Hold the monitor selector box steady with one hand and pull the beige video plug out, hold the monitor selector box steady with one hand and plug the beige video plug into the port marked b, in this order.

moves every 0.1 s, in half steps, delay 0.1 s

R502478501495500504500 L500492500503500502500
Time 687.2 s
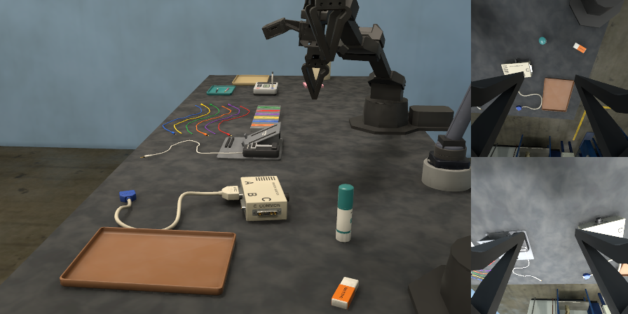C519 R538558516496600507483507402066 L530529440502600499495499400066

R500478500495500504500 L495494504
R499474497493500507493 L486496510
R493480493492498509500 L472506519504498501500
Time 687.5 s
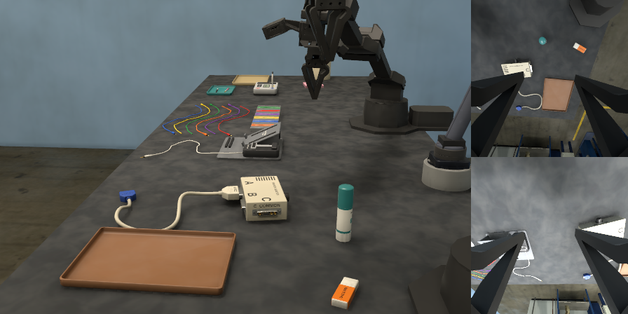C519 R538558516497600507483507402066 L530529440502600499495499400066

R484480481487498515494 L455516530504498498500
R479474474481498521500 L438528540503496495500
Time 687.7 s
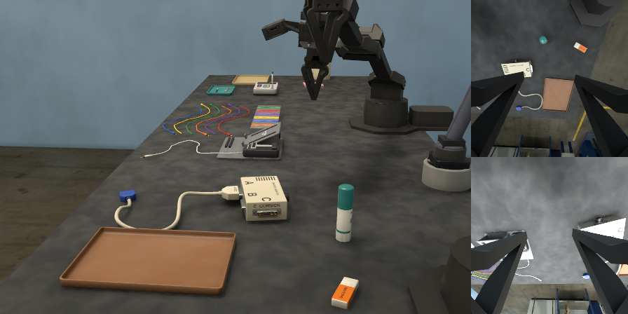C519 R537559515496600507483506402059 L529530441503600499495499400066

R476476469478498524494 L421540547503496492500
R472476463476498527500 L408550556504494491500
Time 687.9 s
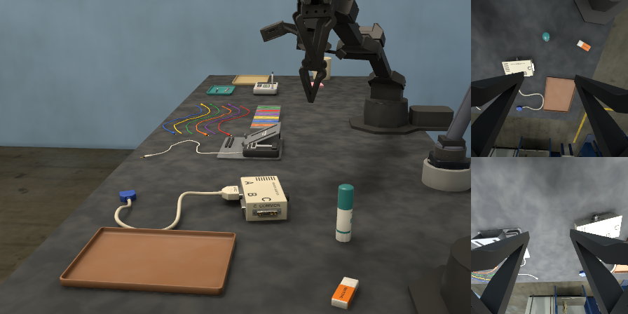C519 R535560513492600505484503401053 L525532444505600499496499400066

R469474461475498529494 L400556560504494491500
R467476460475498529500 L401560565502494490500
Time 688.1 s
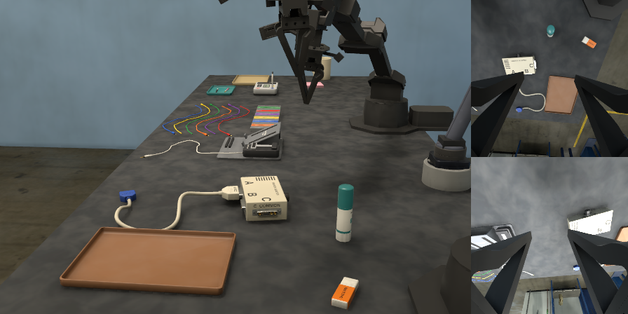C519 R532560509485599499485497401047 L519537448508600499497499400066

R469476461476498527493 L406560569501494488500
R467474463475498526500 L409562571502494487500
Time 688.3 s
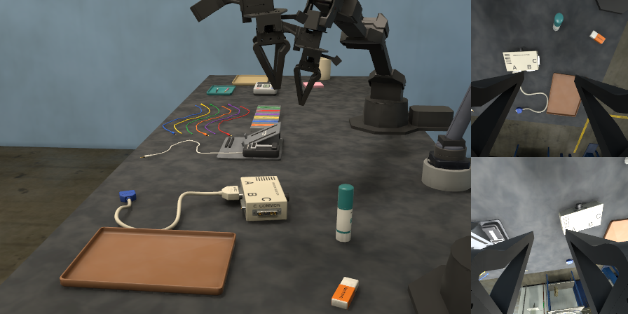C519 R529560505478597493487490401041 L511543453512599499499499400066

R466478464476498527494 L413568573504494488500
R466480464476498527500 L417574571504494488500
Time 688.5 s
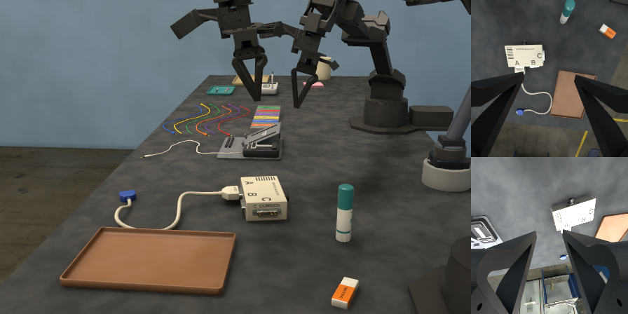C519 R526562502472595489490485402034 L504548459516599499500499400066

R469480464476498527494 L423580573502494490500
R471496465477498526500 L435586577502494490500
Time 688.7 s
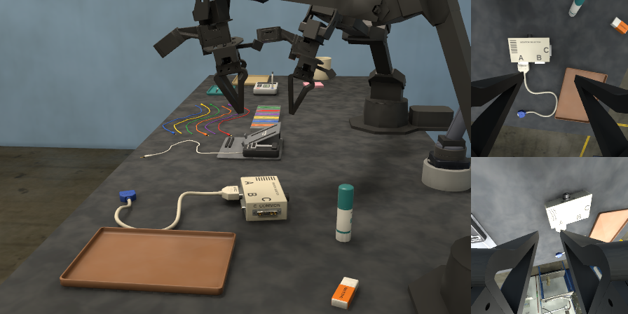C519 R522565498465592484493480402024 L495557466521598499502499400066

R471514465481498524493 L446592582502494490500
R471520468483498525500 L461594580504494491500
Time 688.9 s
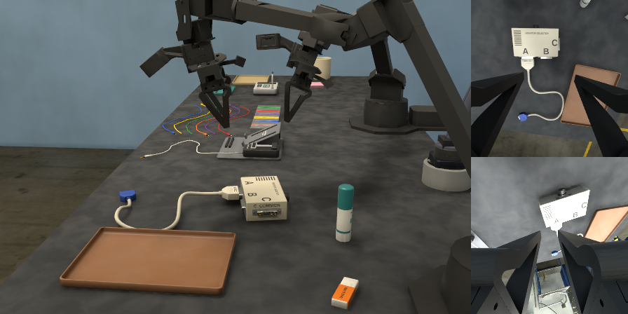C519 R521568496462591481495478403022 L491563470523597499504498400066

R472514466483498525495 L480592578504496491500
R476512464481498524500 L498584567504498491500
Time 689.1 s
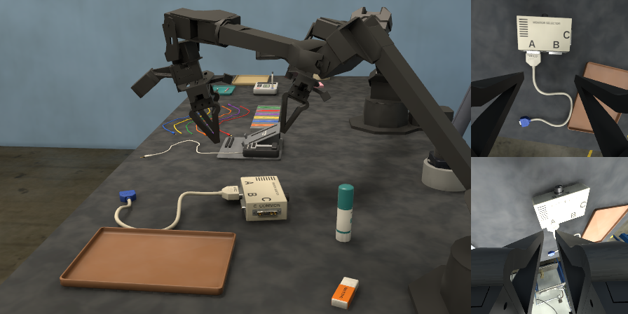C519 R519573493458588478497475403015 L487572476527596500506498400066

R477508462481496524497 L515576552504498491500
R477510462481496524500 L525550537
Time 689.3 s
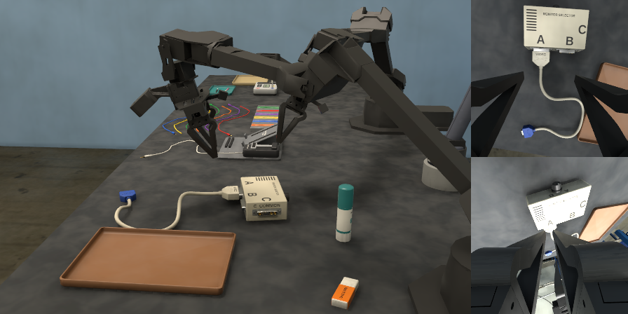C519 R517577491454585475500472404010 L486581481530595500507498400066

R475512466484498523495 L528520529507498500500
R477514470486498520500 L526498523
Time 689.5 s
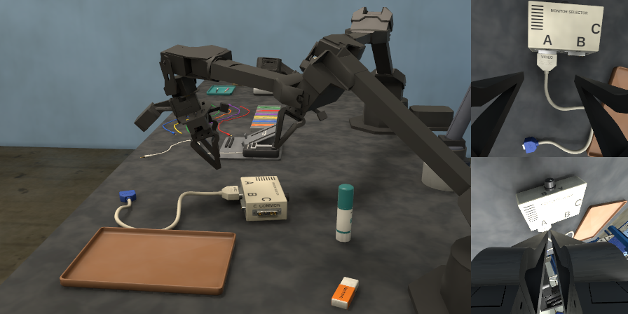C519 R515579487448580469504467406000 L489588485533594500507498400066

R483510476489498516500 L519474518508498506500
R486504481491496513500 L510460514
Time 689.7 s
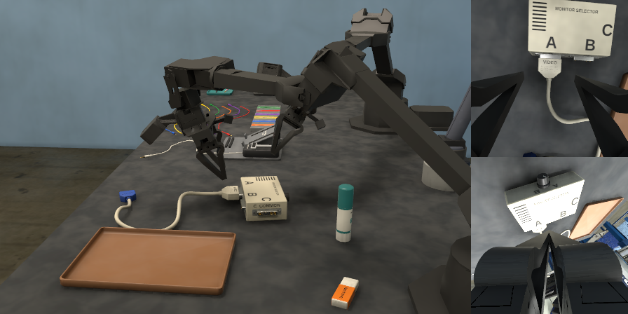C519 R514581486445577467506464407000 L491592486535594500508497400066

R490498486493498510500 L503462509
R492494490
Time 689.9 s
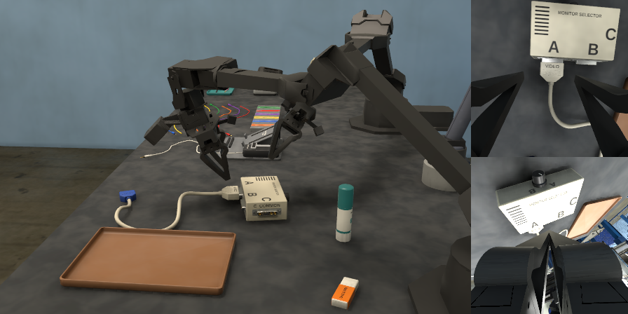C519 R513582484443575465508462408000 L492592486535594501508498400066

hold
hold
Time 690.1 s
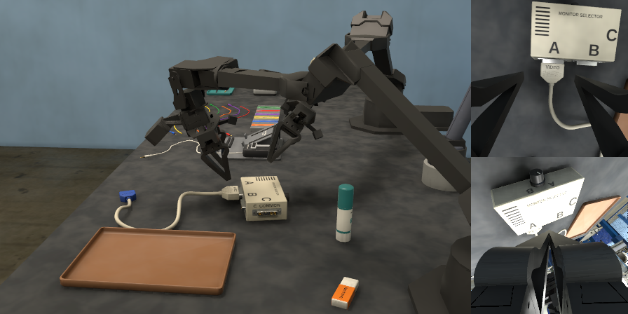C519 R512583483442574464509462408000 L492592487535594501508498400066

hold
R498480492 L498460506
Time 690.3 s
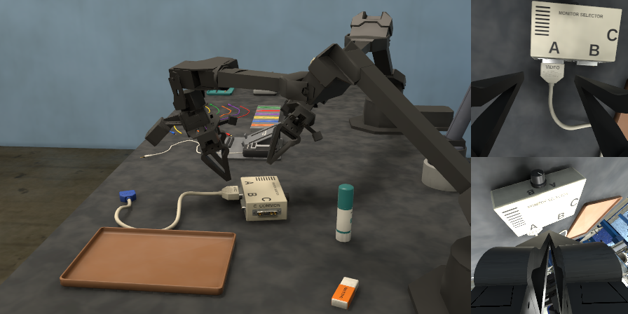C519 R512584483442574464509462408000 L492592487535594501508498400066

R490484483493498503500 L497466501
R482488473492498502500 L496474495505500506495
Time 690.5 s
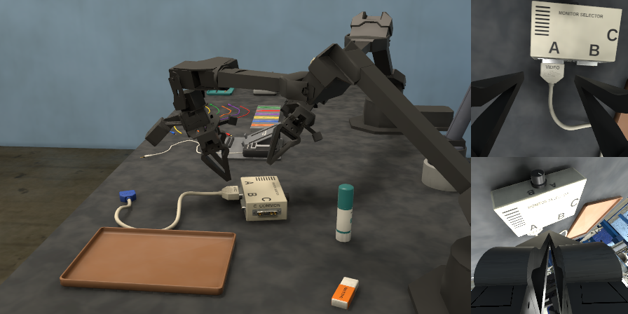C519 R512584483442574465509462408000 L492593486535594501508498400066

R478498461488498499500 L498486496507500507500
R477512460487498498500 L503498499508500506493
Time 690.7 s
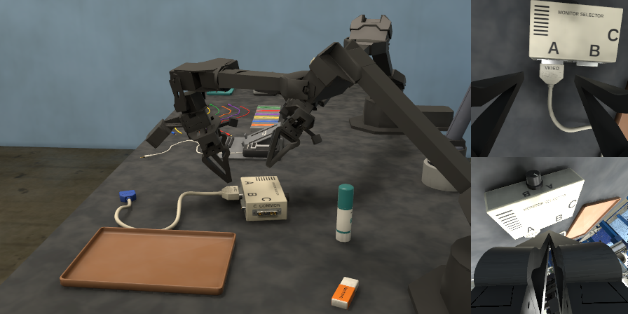C519 R511585481443573463510461408000 L493594486535594501508498400066

R483526469490500498500 L508502503
R489532480492500497500 L511504505510500507494
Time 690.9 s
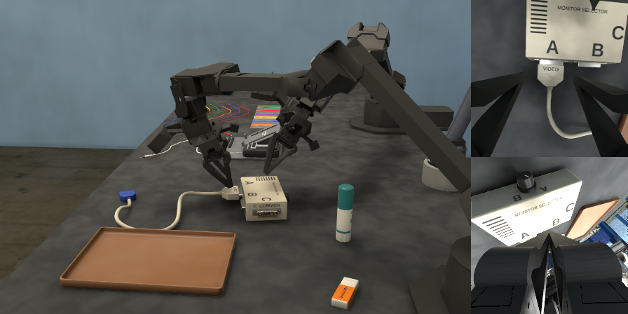C519 R510589478444573461509459409000 L493597486535594501508498400059

R494522488492500497500 L510498507
R496512492494500498500 L508494510
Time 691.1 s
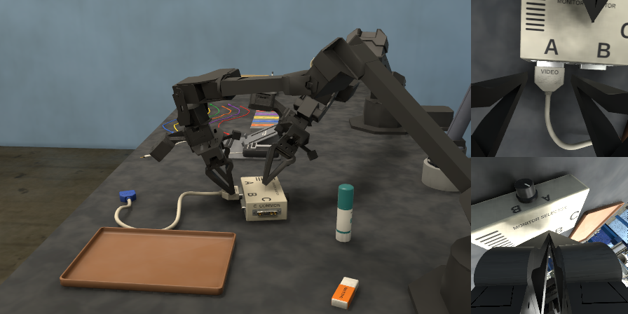C519 R510594477445574461509459409000 L494600485535594502509499400056

R499524502498500496500 L505484513
R502554511506500495500 L503478514
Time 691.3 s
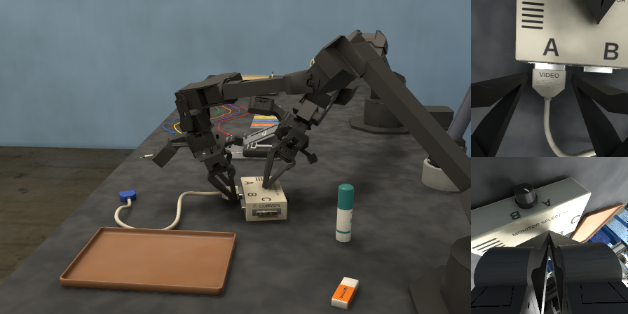C519 R510594477446574460509457410000 L495603485535594502509499400056

R511588522512502489500 L501472513
R519616533520502485500
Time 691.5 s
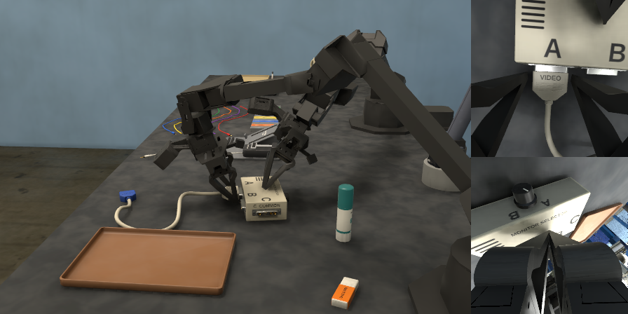C519 R509594477446573459509457410000 L496604486535594503509499400056

R520622534521502483500
R520622534
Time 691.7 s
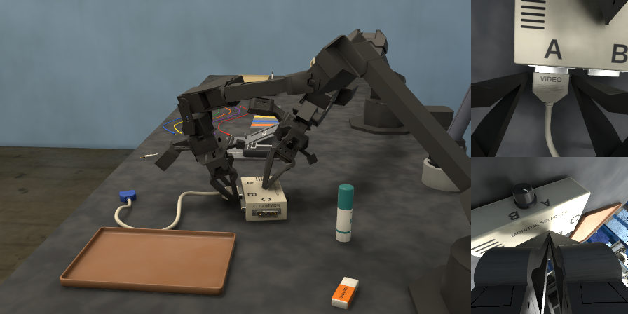C519 R509594477446573459509456410000 L496604486535594503509499400056

L496464509
hold
L496464509505502506460
L496464509505500506460
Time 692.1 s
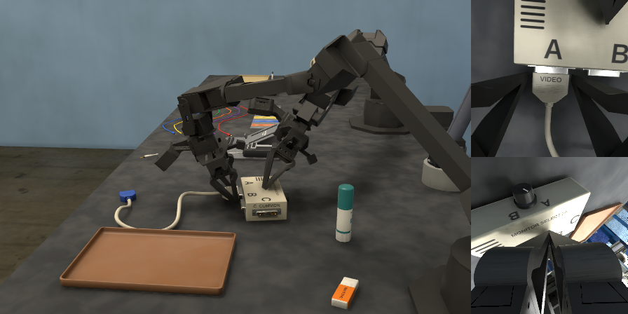C519 R509594477446573459509456410000 L496604486535594503509499400056

R519620533 L493464507507498507460
L477460494506488509460
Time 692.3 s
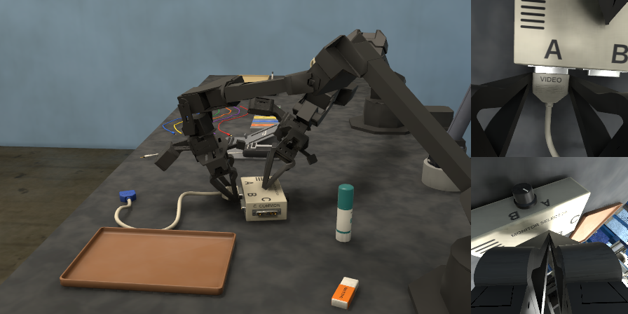C519 R509594477446573459509456410000 L496604485535594502509499400040

L460458484509478511490
L447456475508468513490
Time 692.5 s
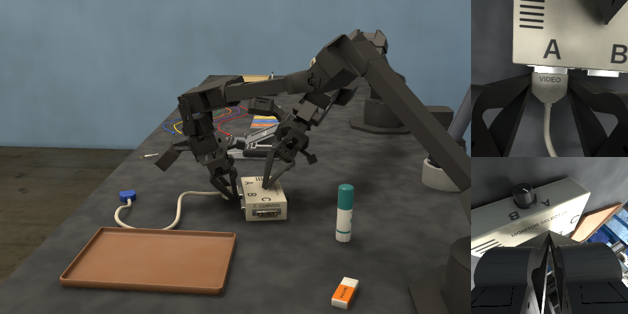C519 R509594477446573459509456410000 L496604485534594503510499400039

L437456468508464513490
L435466467506478512500
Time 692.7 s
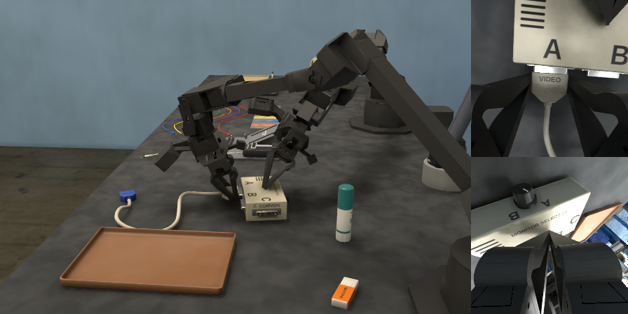C519 R509594477446573459509456411000 L496604485534594504512500401039

L437478468503496509500
L437480471502514511500
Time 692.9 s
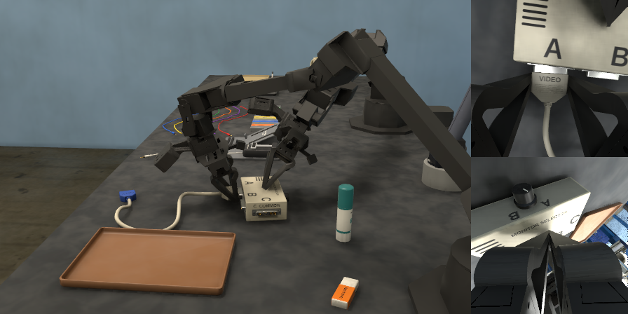C519 R509594477446573459509456411000 L496604485534594505514500401039

L436478473502522511500
L436470470503502514500
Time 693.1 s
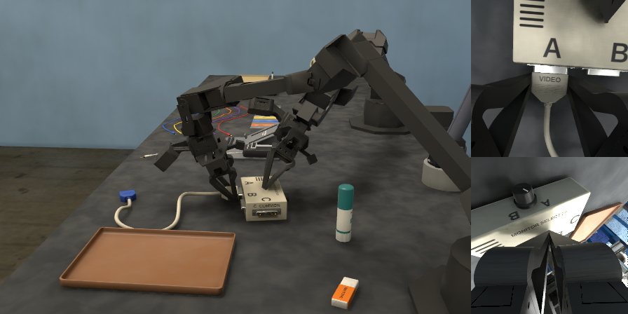C519 R509594477446573459509456411000 L496604486535594502507500400039

L435460467507476515500
L435456464509458516500
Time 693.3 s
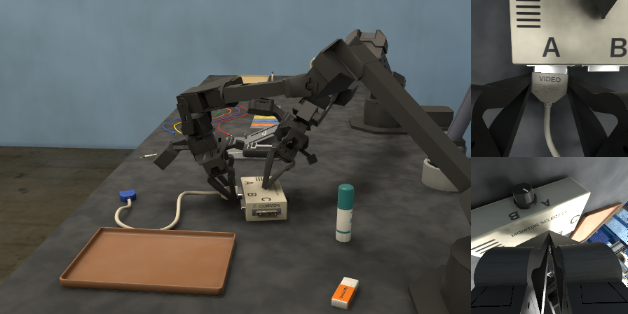C519 R509594477446573459509456410000 L495604486535594500503499400039

L435458464510448514500
L436468466508468513500
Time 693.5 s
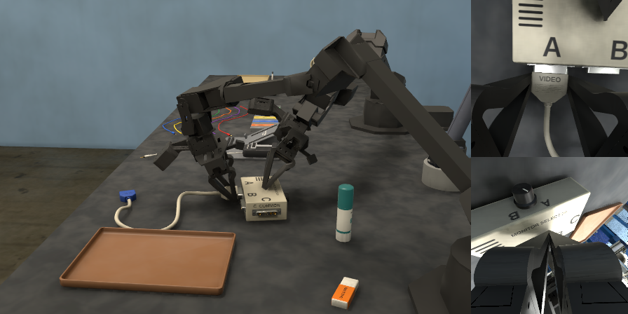C519 R509594477446573459509456411000 L495604485534594503510499401039

L438478470504496512500
L436480473502516511500
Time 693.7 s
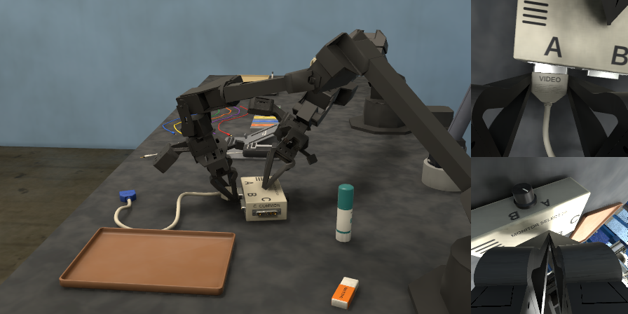C519 R509594477446573459509456411000 L495604485534594505515500401039

L436480473502524511500
L436480473502516511500
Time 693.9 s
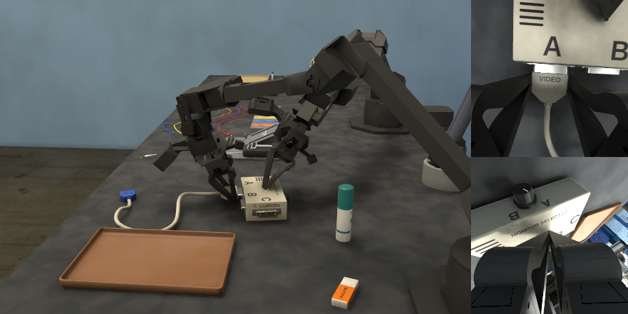C519 R509594477446573459509456411000 L495604485535594502506500400039

hold
L473484486501500506500
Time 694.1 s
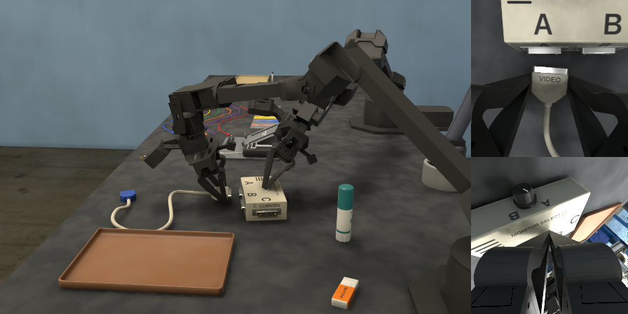C519 R509594477446573459509456411000 L489604483532595501502500400039

hold
L495484507
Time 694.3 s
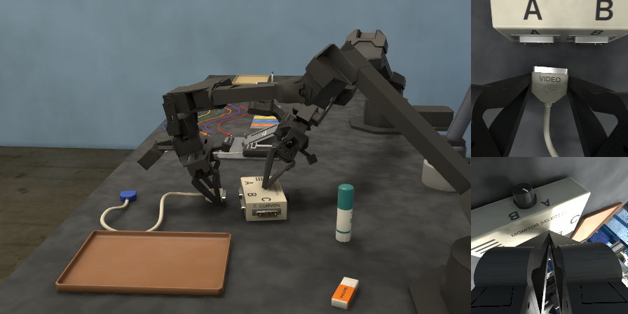C519 R509594477446573459509456411000 L488604481532595501503500400039

L495480507
L494458505505498506500
L493432503507496505500
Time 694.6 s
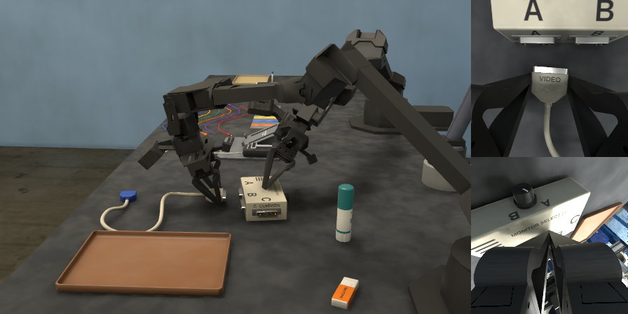C519 R509594477446573459509456411000 L488604481532595501502500400039

L497410491507494505500
L502396477505492503500
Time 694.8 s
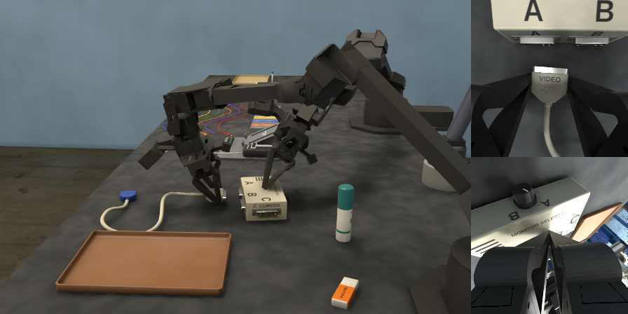C519 R509594477446573459509456411000 L488604481532595500503500400039

L501412460507492505500
L505450447507492505500
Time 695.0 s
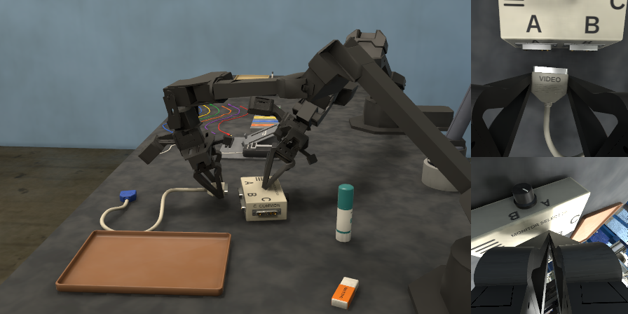C519 R509594477446573459509456411000 L489599480533594501504500400039

L508486450507492505500
L508506460507492505500
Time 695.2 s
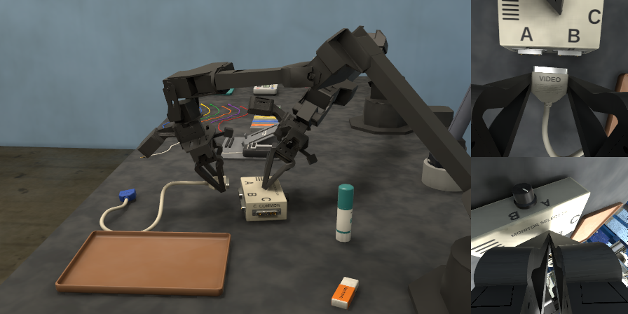C519 R509594477446573459509456411000 L490596476534594501505500400039

L510510475507492505500
L510506490
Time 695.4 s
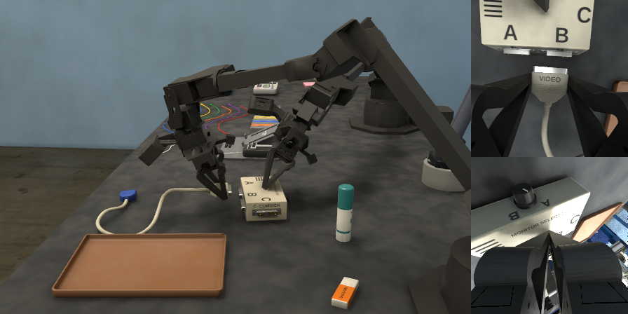C519 R509594477446573459509456411000 L491599472534594502508500400039

L506494499
L502482504505496506500
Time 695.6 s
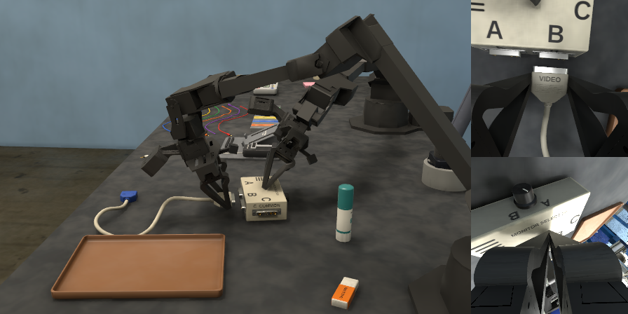C519 R509594477446573459509456411000 L493602471535594503509500400039

L501472506
hold
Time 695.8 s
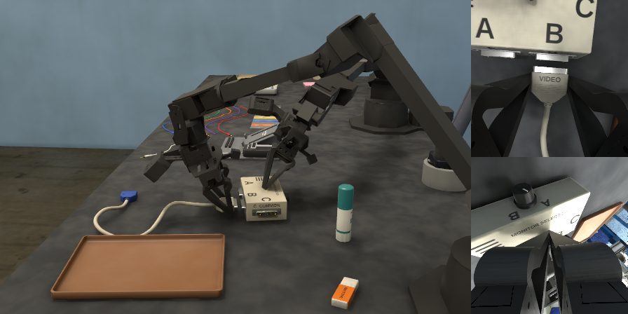C519 R509594477446573459509456411000 L494604470535594503509500400039

hold
hold
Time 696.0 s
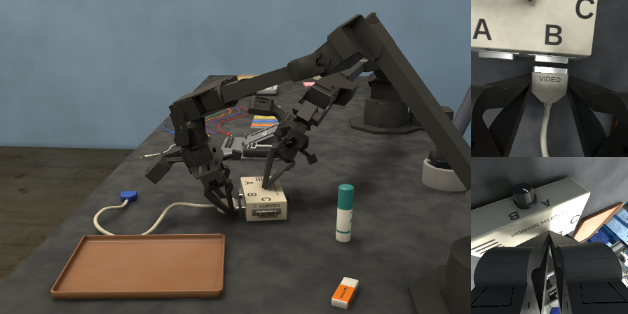C519 R509594477446573459509456411000 L494604470535594504510500400039

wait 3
L497466508
L500464507
L500464507
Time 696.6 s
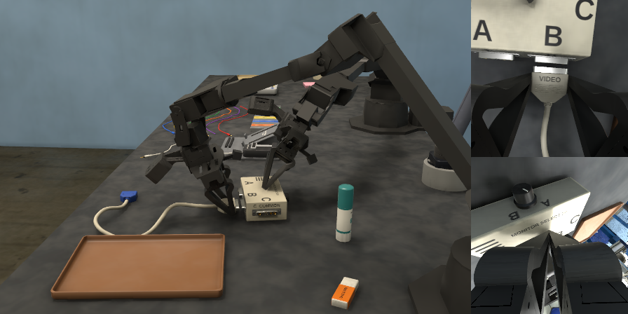C519 R509594477446573459509456411000 L494604470535594504510500400039

L500464507
L500466510
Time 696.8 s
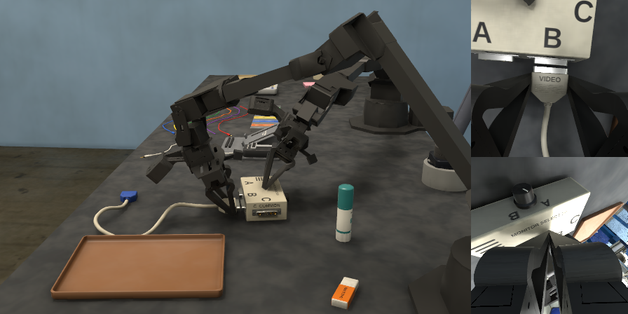C519 R509594477446573459509456411000 L495604470535594504510500400039

L505466513504500505500
L511468520504502505500
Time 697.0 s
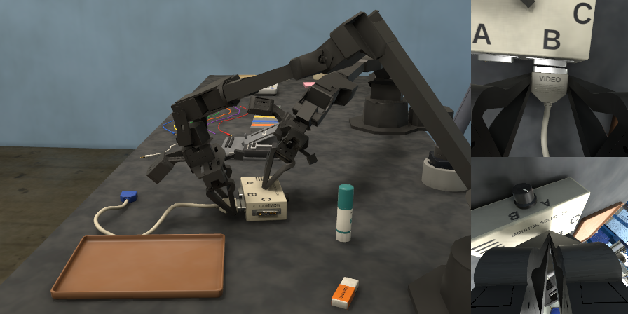C519 R509594477446573459509456411000 L495604470535594504510500401039

L511466520
hold
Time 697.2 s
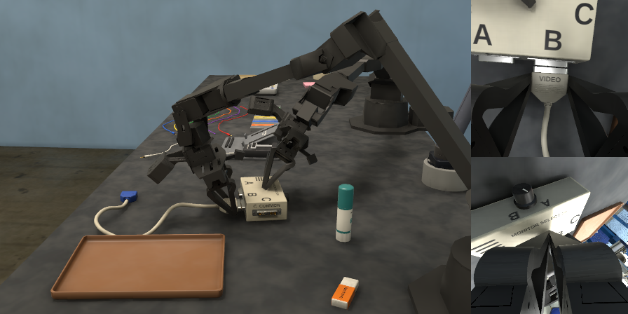C519 R509594477446573459509456411000 L495604470535594504510500401039

hold
L526478530503514499500
L540488540501526496500
L555492550502536494500
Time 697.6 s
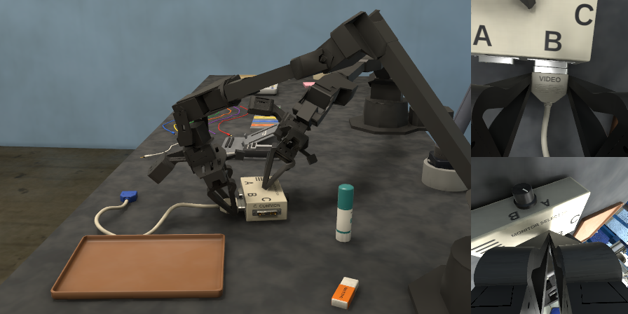C519 R509594477446573459509456411000 L496604470535594503510500401039

L565492557503536492500
L566484556505516493500
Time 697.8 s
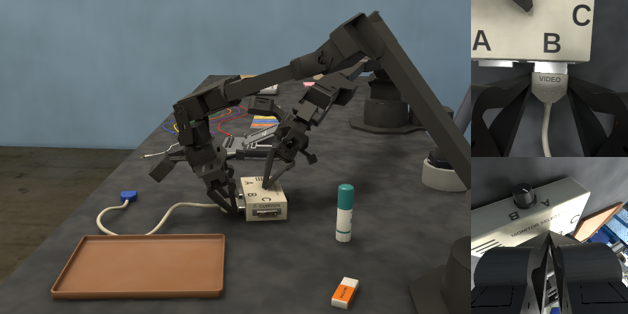C519 R509594477446573459509456411000 L496604470535594501504500400039

L566476553503496495500
L567474551503480495500
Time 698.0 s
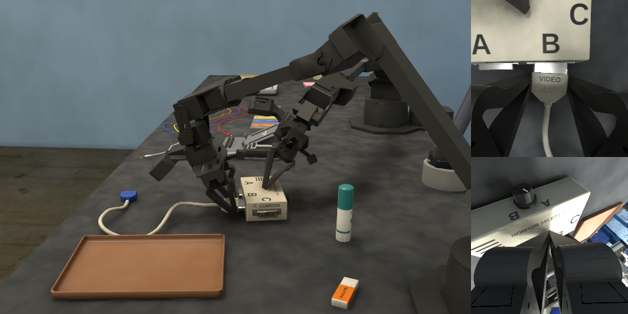C519 R509594477446573459509456411000 L496604471535594500501500400039

L564476552505476493500
L566484556505498493500
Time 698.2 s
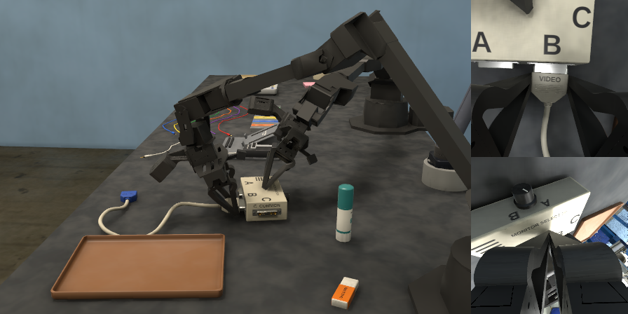C519 R510594477446573459509456411000 L496604470535594502509499400039

L567492561504526491500
L566494563503546492500
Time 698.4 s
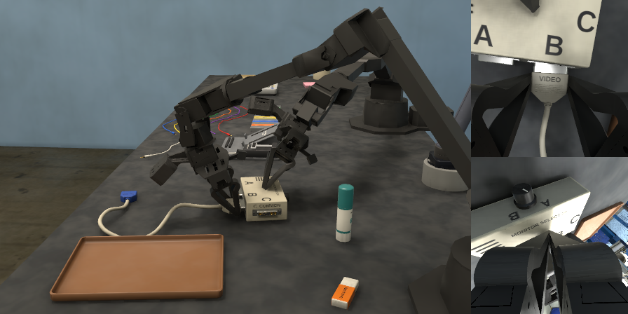C519 R510594477446573459509456411000 L496604470535594505517499401039

L568492564503554492500
L566484563503532495500
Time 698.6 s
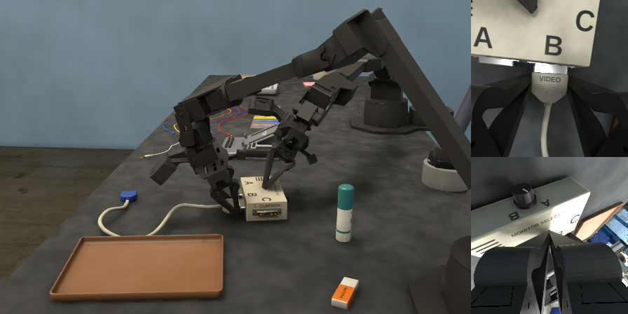C519 R510594477446573459509456410000 L496604470536593504511500401039

L565476557505504496500
L565474554505486496500
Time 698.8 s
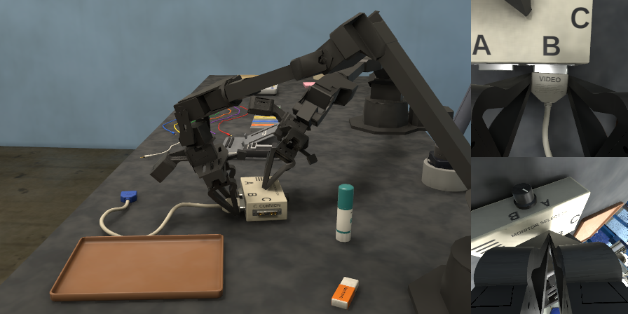C519 R510594477446573459509456410000 L496604470536593501504500400039

L565476554503478495500
L565484557505498493500
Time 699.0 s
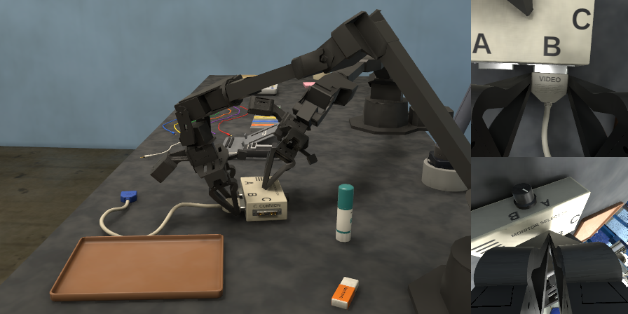C519 R510594477446573459509456410000 L497604470535594503509499400039

L566490560503526492500
L566492563503544492500
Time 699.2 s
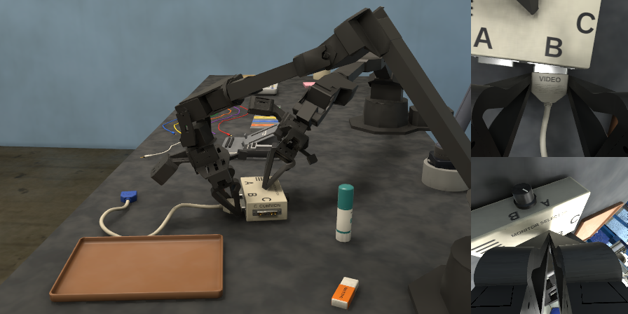C519 R510594477446573459509456410000 L497604470535594505516499401039

L568490564503552492500
L567482561503532495500
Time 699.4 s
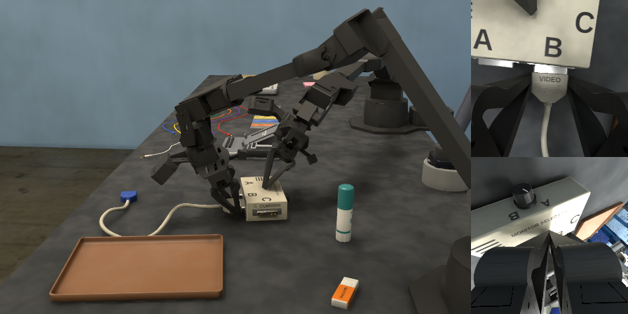C519 R510594477446573459509456410000 L497604470535593504511500401039

L565474557505504496500
L565472554505488496500
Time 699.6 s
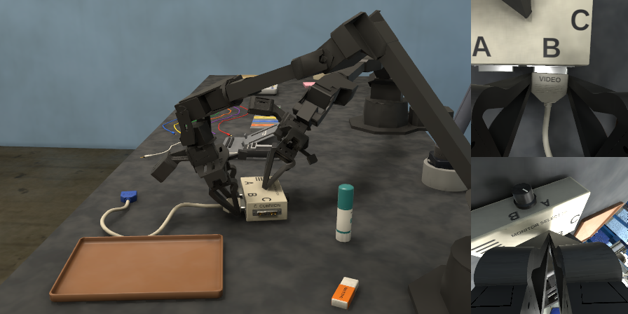C519 R510594477446573459509456410000 L497604470536593501504499400039

L565474554505480496500
L565482557505498493500
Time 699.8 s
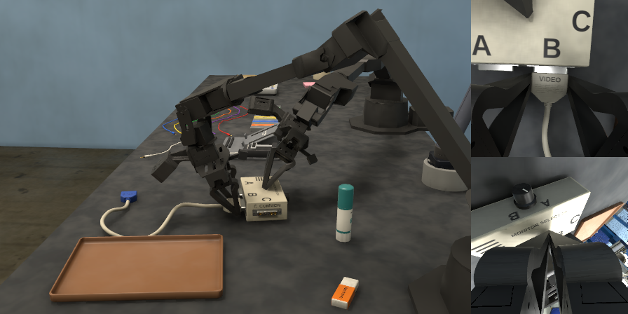C519 R510594477446573459509456410000 L497604470535594502509499400039

L566490560503518492500
L566492563502532490500
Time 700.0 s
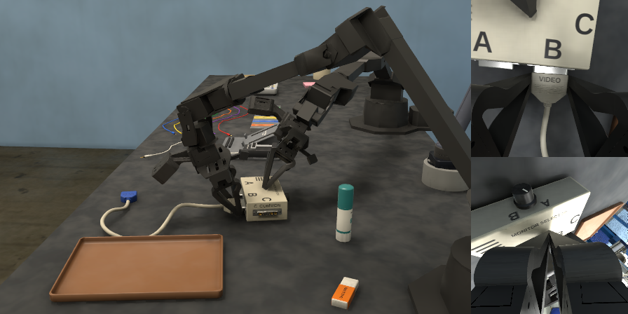C519 R510594477446573459509456410000 L497604470534594504513500401039

L566490563501538491500
L567482561505524493500
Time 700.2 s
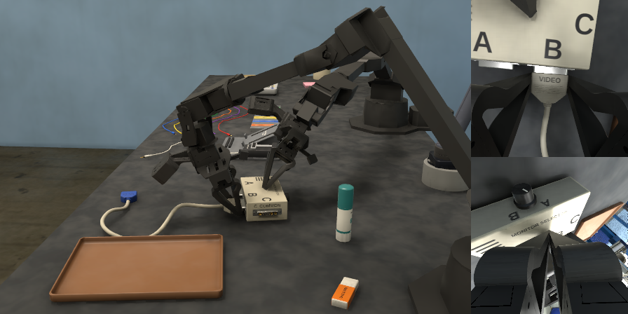C519 R510594477446573459509456410000 L497604470535594504512500401039

L565474557505506496500
L565480557505506496500
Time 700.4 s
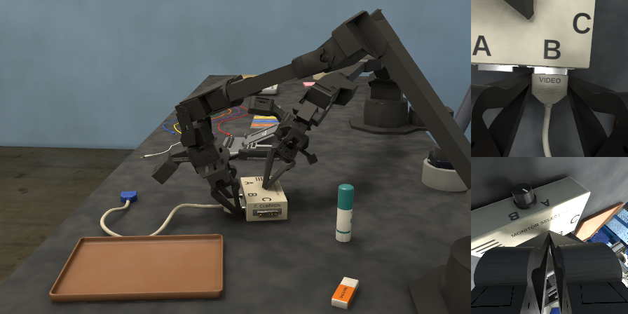C519 R510594477446573459509456410000 L497604470536593502508499400039

L567488558503512495500
L566490560503516492500
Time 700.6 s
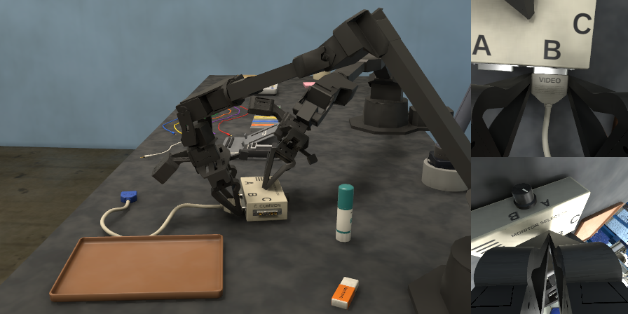C519 R510594477446573459509456410000 L497604470535594503510499400039

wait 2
L534484538504510498500
L506480519503504502500
L489478505503500507500
L476478496503496509500
L473478493
hold
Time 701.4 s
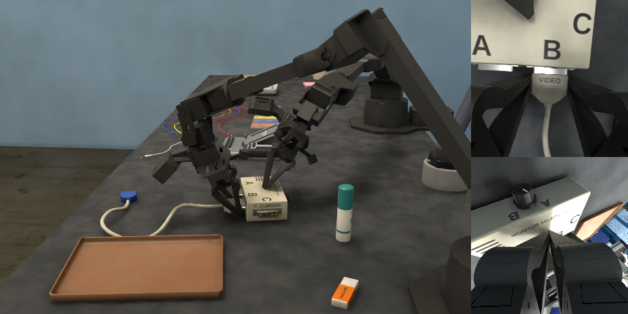C519 R510594477446573459509456410000 L497604470535594502509499400039

hold
R513584524515502489500 L481478499504498508500
R507548515509502494500 L489478505504500505521
R501512506504500498500 L491478506
R498476499497500501500 L491474506
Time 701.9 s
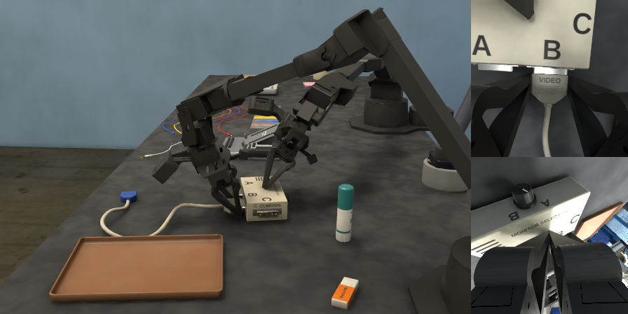C519 R510594477446573459509456410000 L497604470535594502509499400042

R508444506496500502500 L490464508
R521410515496500502523 L485448507504500505503
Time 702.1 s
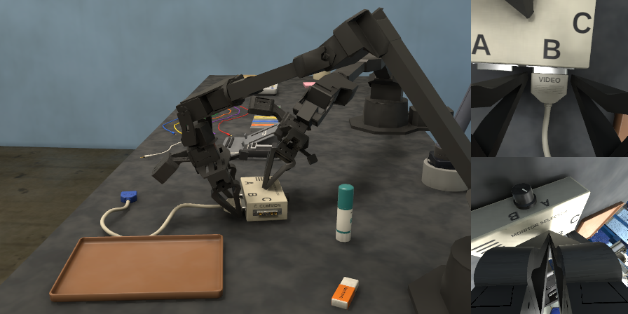C519 R510594477446573459509456410000 L497604470535594502509499400060

R536374525 L482420505
R544338528494498505540 L477392501504498505500
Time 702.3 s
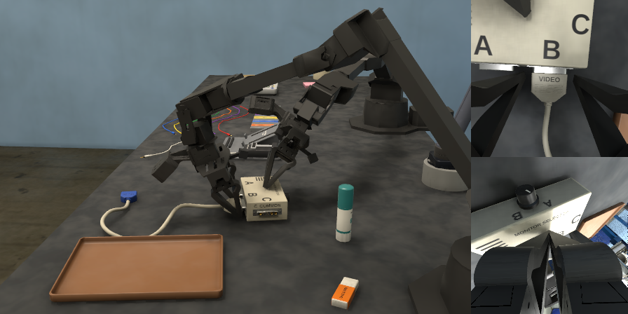C519 R511593479447575461507458410004 L497603470536593502509499400063

R546330529491498506538 L476366500
R543344530491498506540 L477354498505498506503
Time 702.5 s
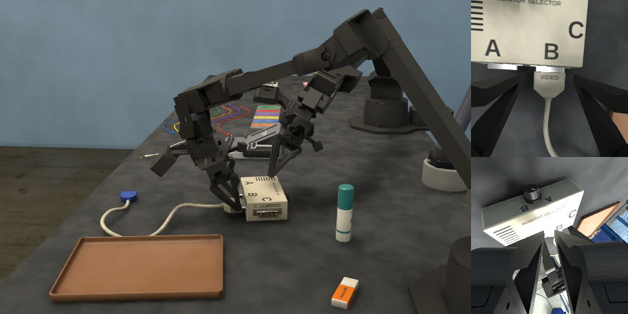C519 R514584481447575461508458410022 L496598470537593501509498400063

R531374526492498504540 L482370502
R522400520 L486394503
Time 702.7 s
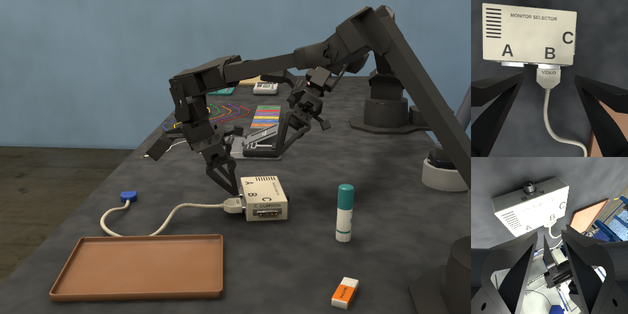C519 R517577483447574460508457410035 L495591470537593501509498400066

R514422512 L491422503
R508436506
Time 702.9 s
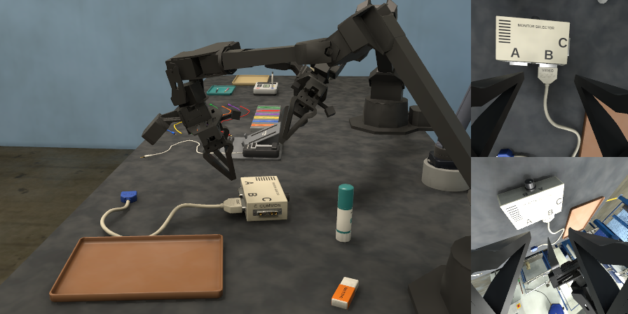C519 R519572485447574460508457410053 L495584470537593501509497400066

hold
hold
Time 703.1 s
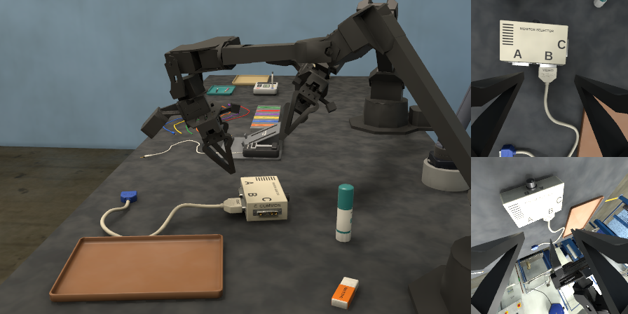C519 R519571485447575460508458410066 L494582470537593501509497400066

hold
hold
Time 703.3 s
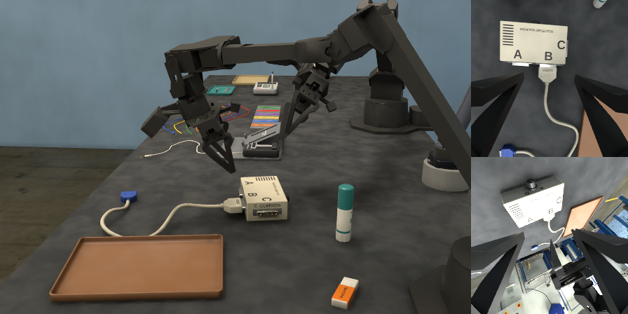C519 R519571485447575460508458410066 L494582470537593501509497400066

hold
hold
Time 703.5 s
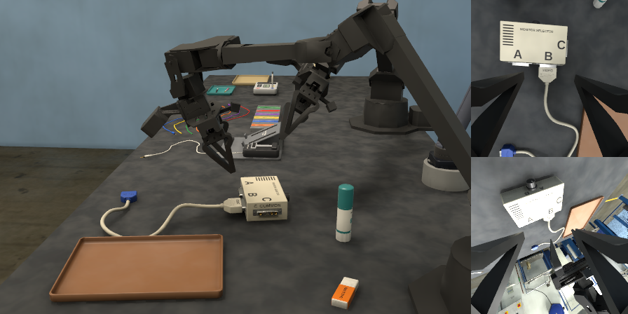C519 R519571485447575460508458410066 L494582470537593501509497400066

hold
hold
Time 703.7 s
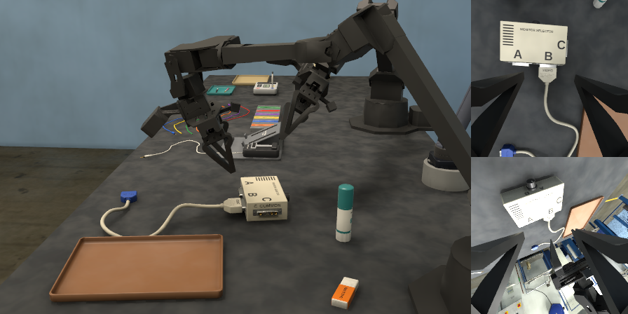C519 R519571485447575460508458410066 L494582470537593501509497400066

hold
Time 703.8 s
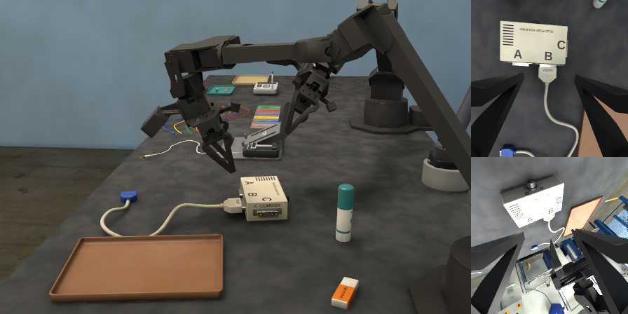C519 R519571485447575460508458410066 L494582470537593501509497400066

hold
hold
hold
hold
hold
hold
hold
hold
L493462503506498509500
hold
hold
L495462504
done
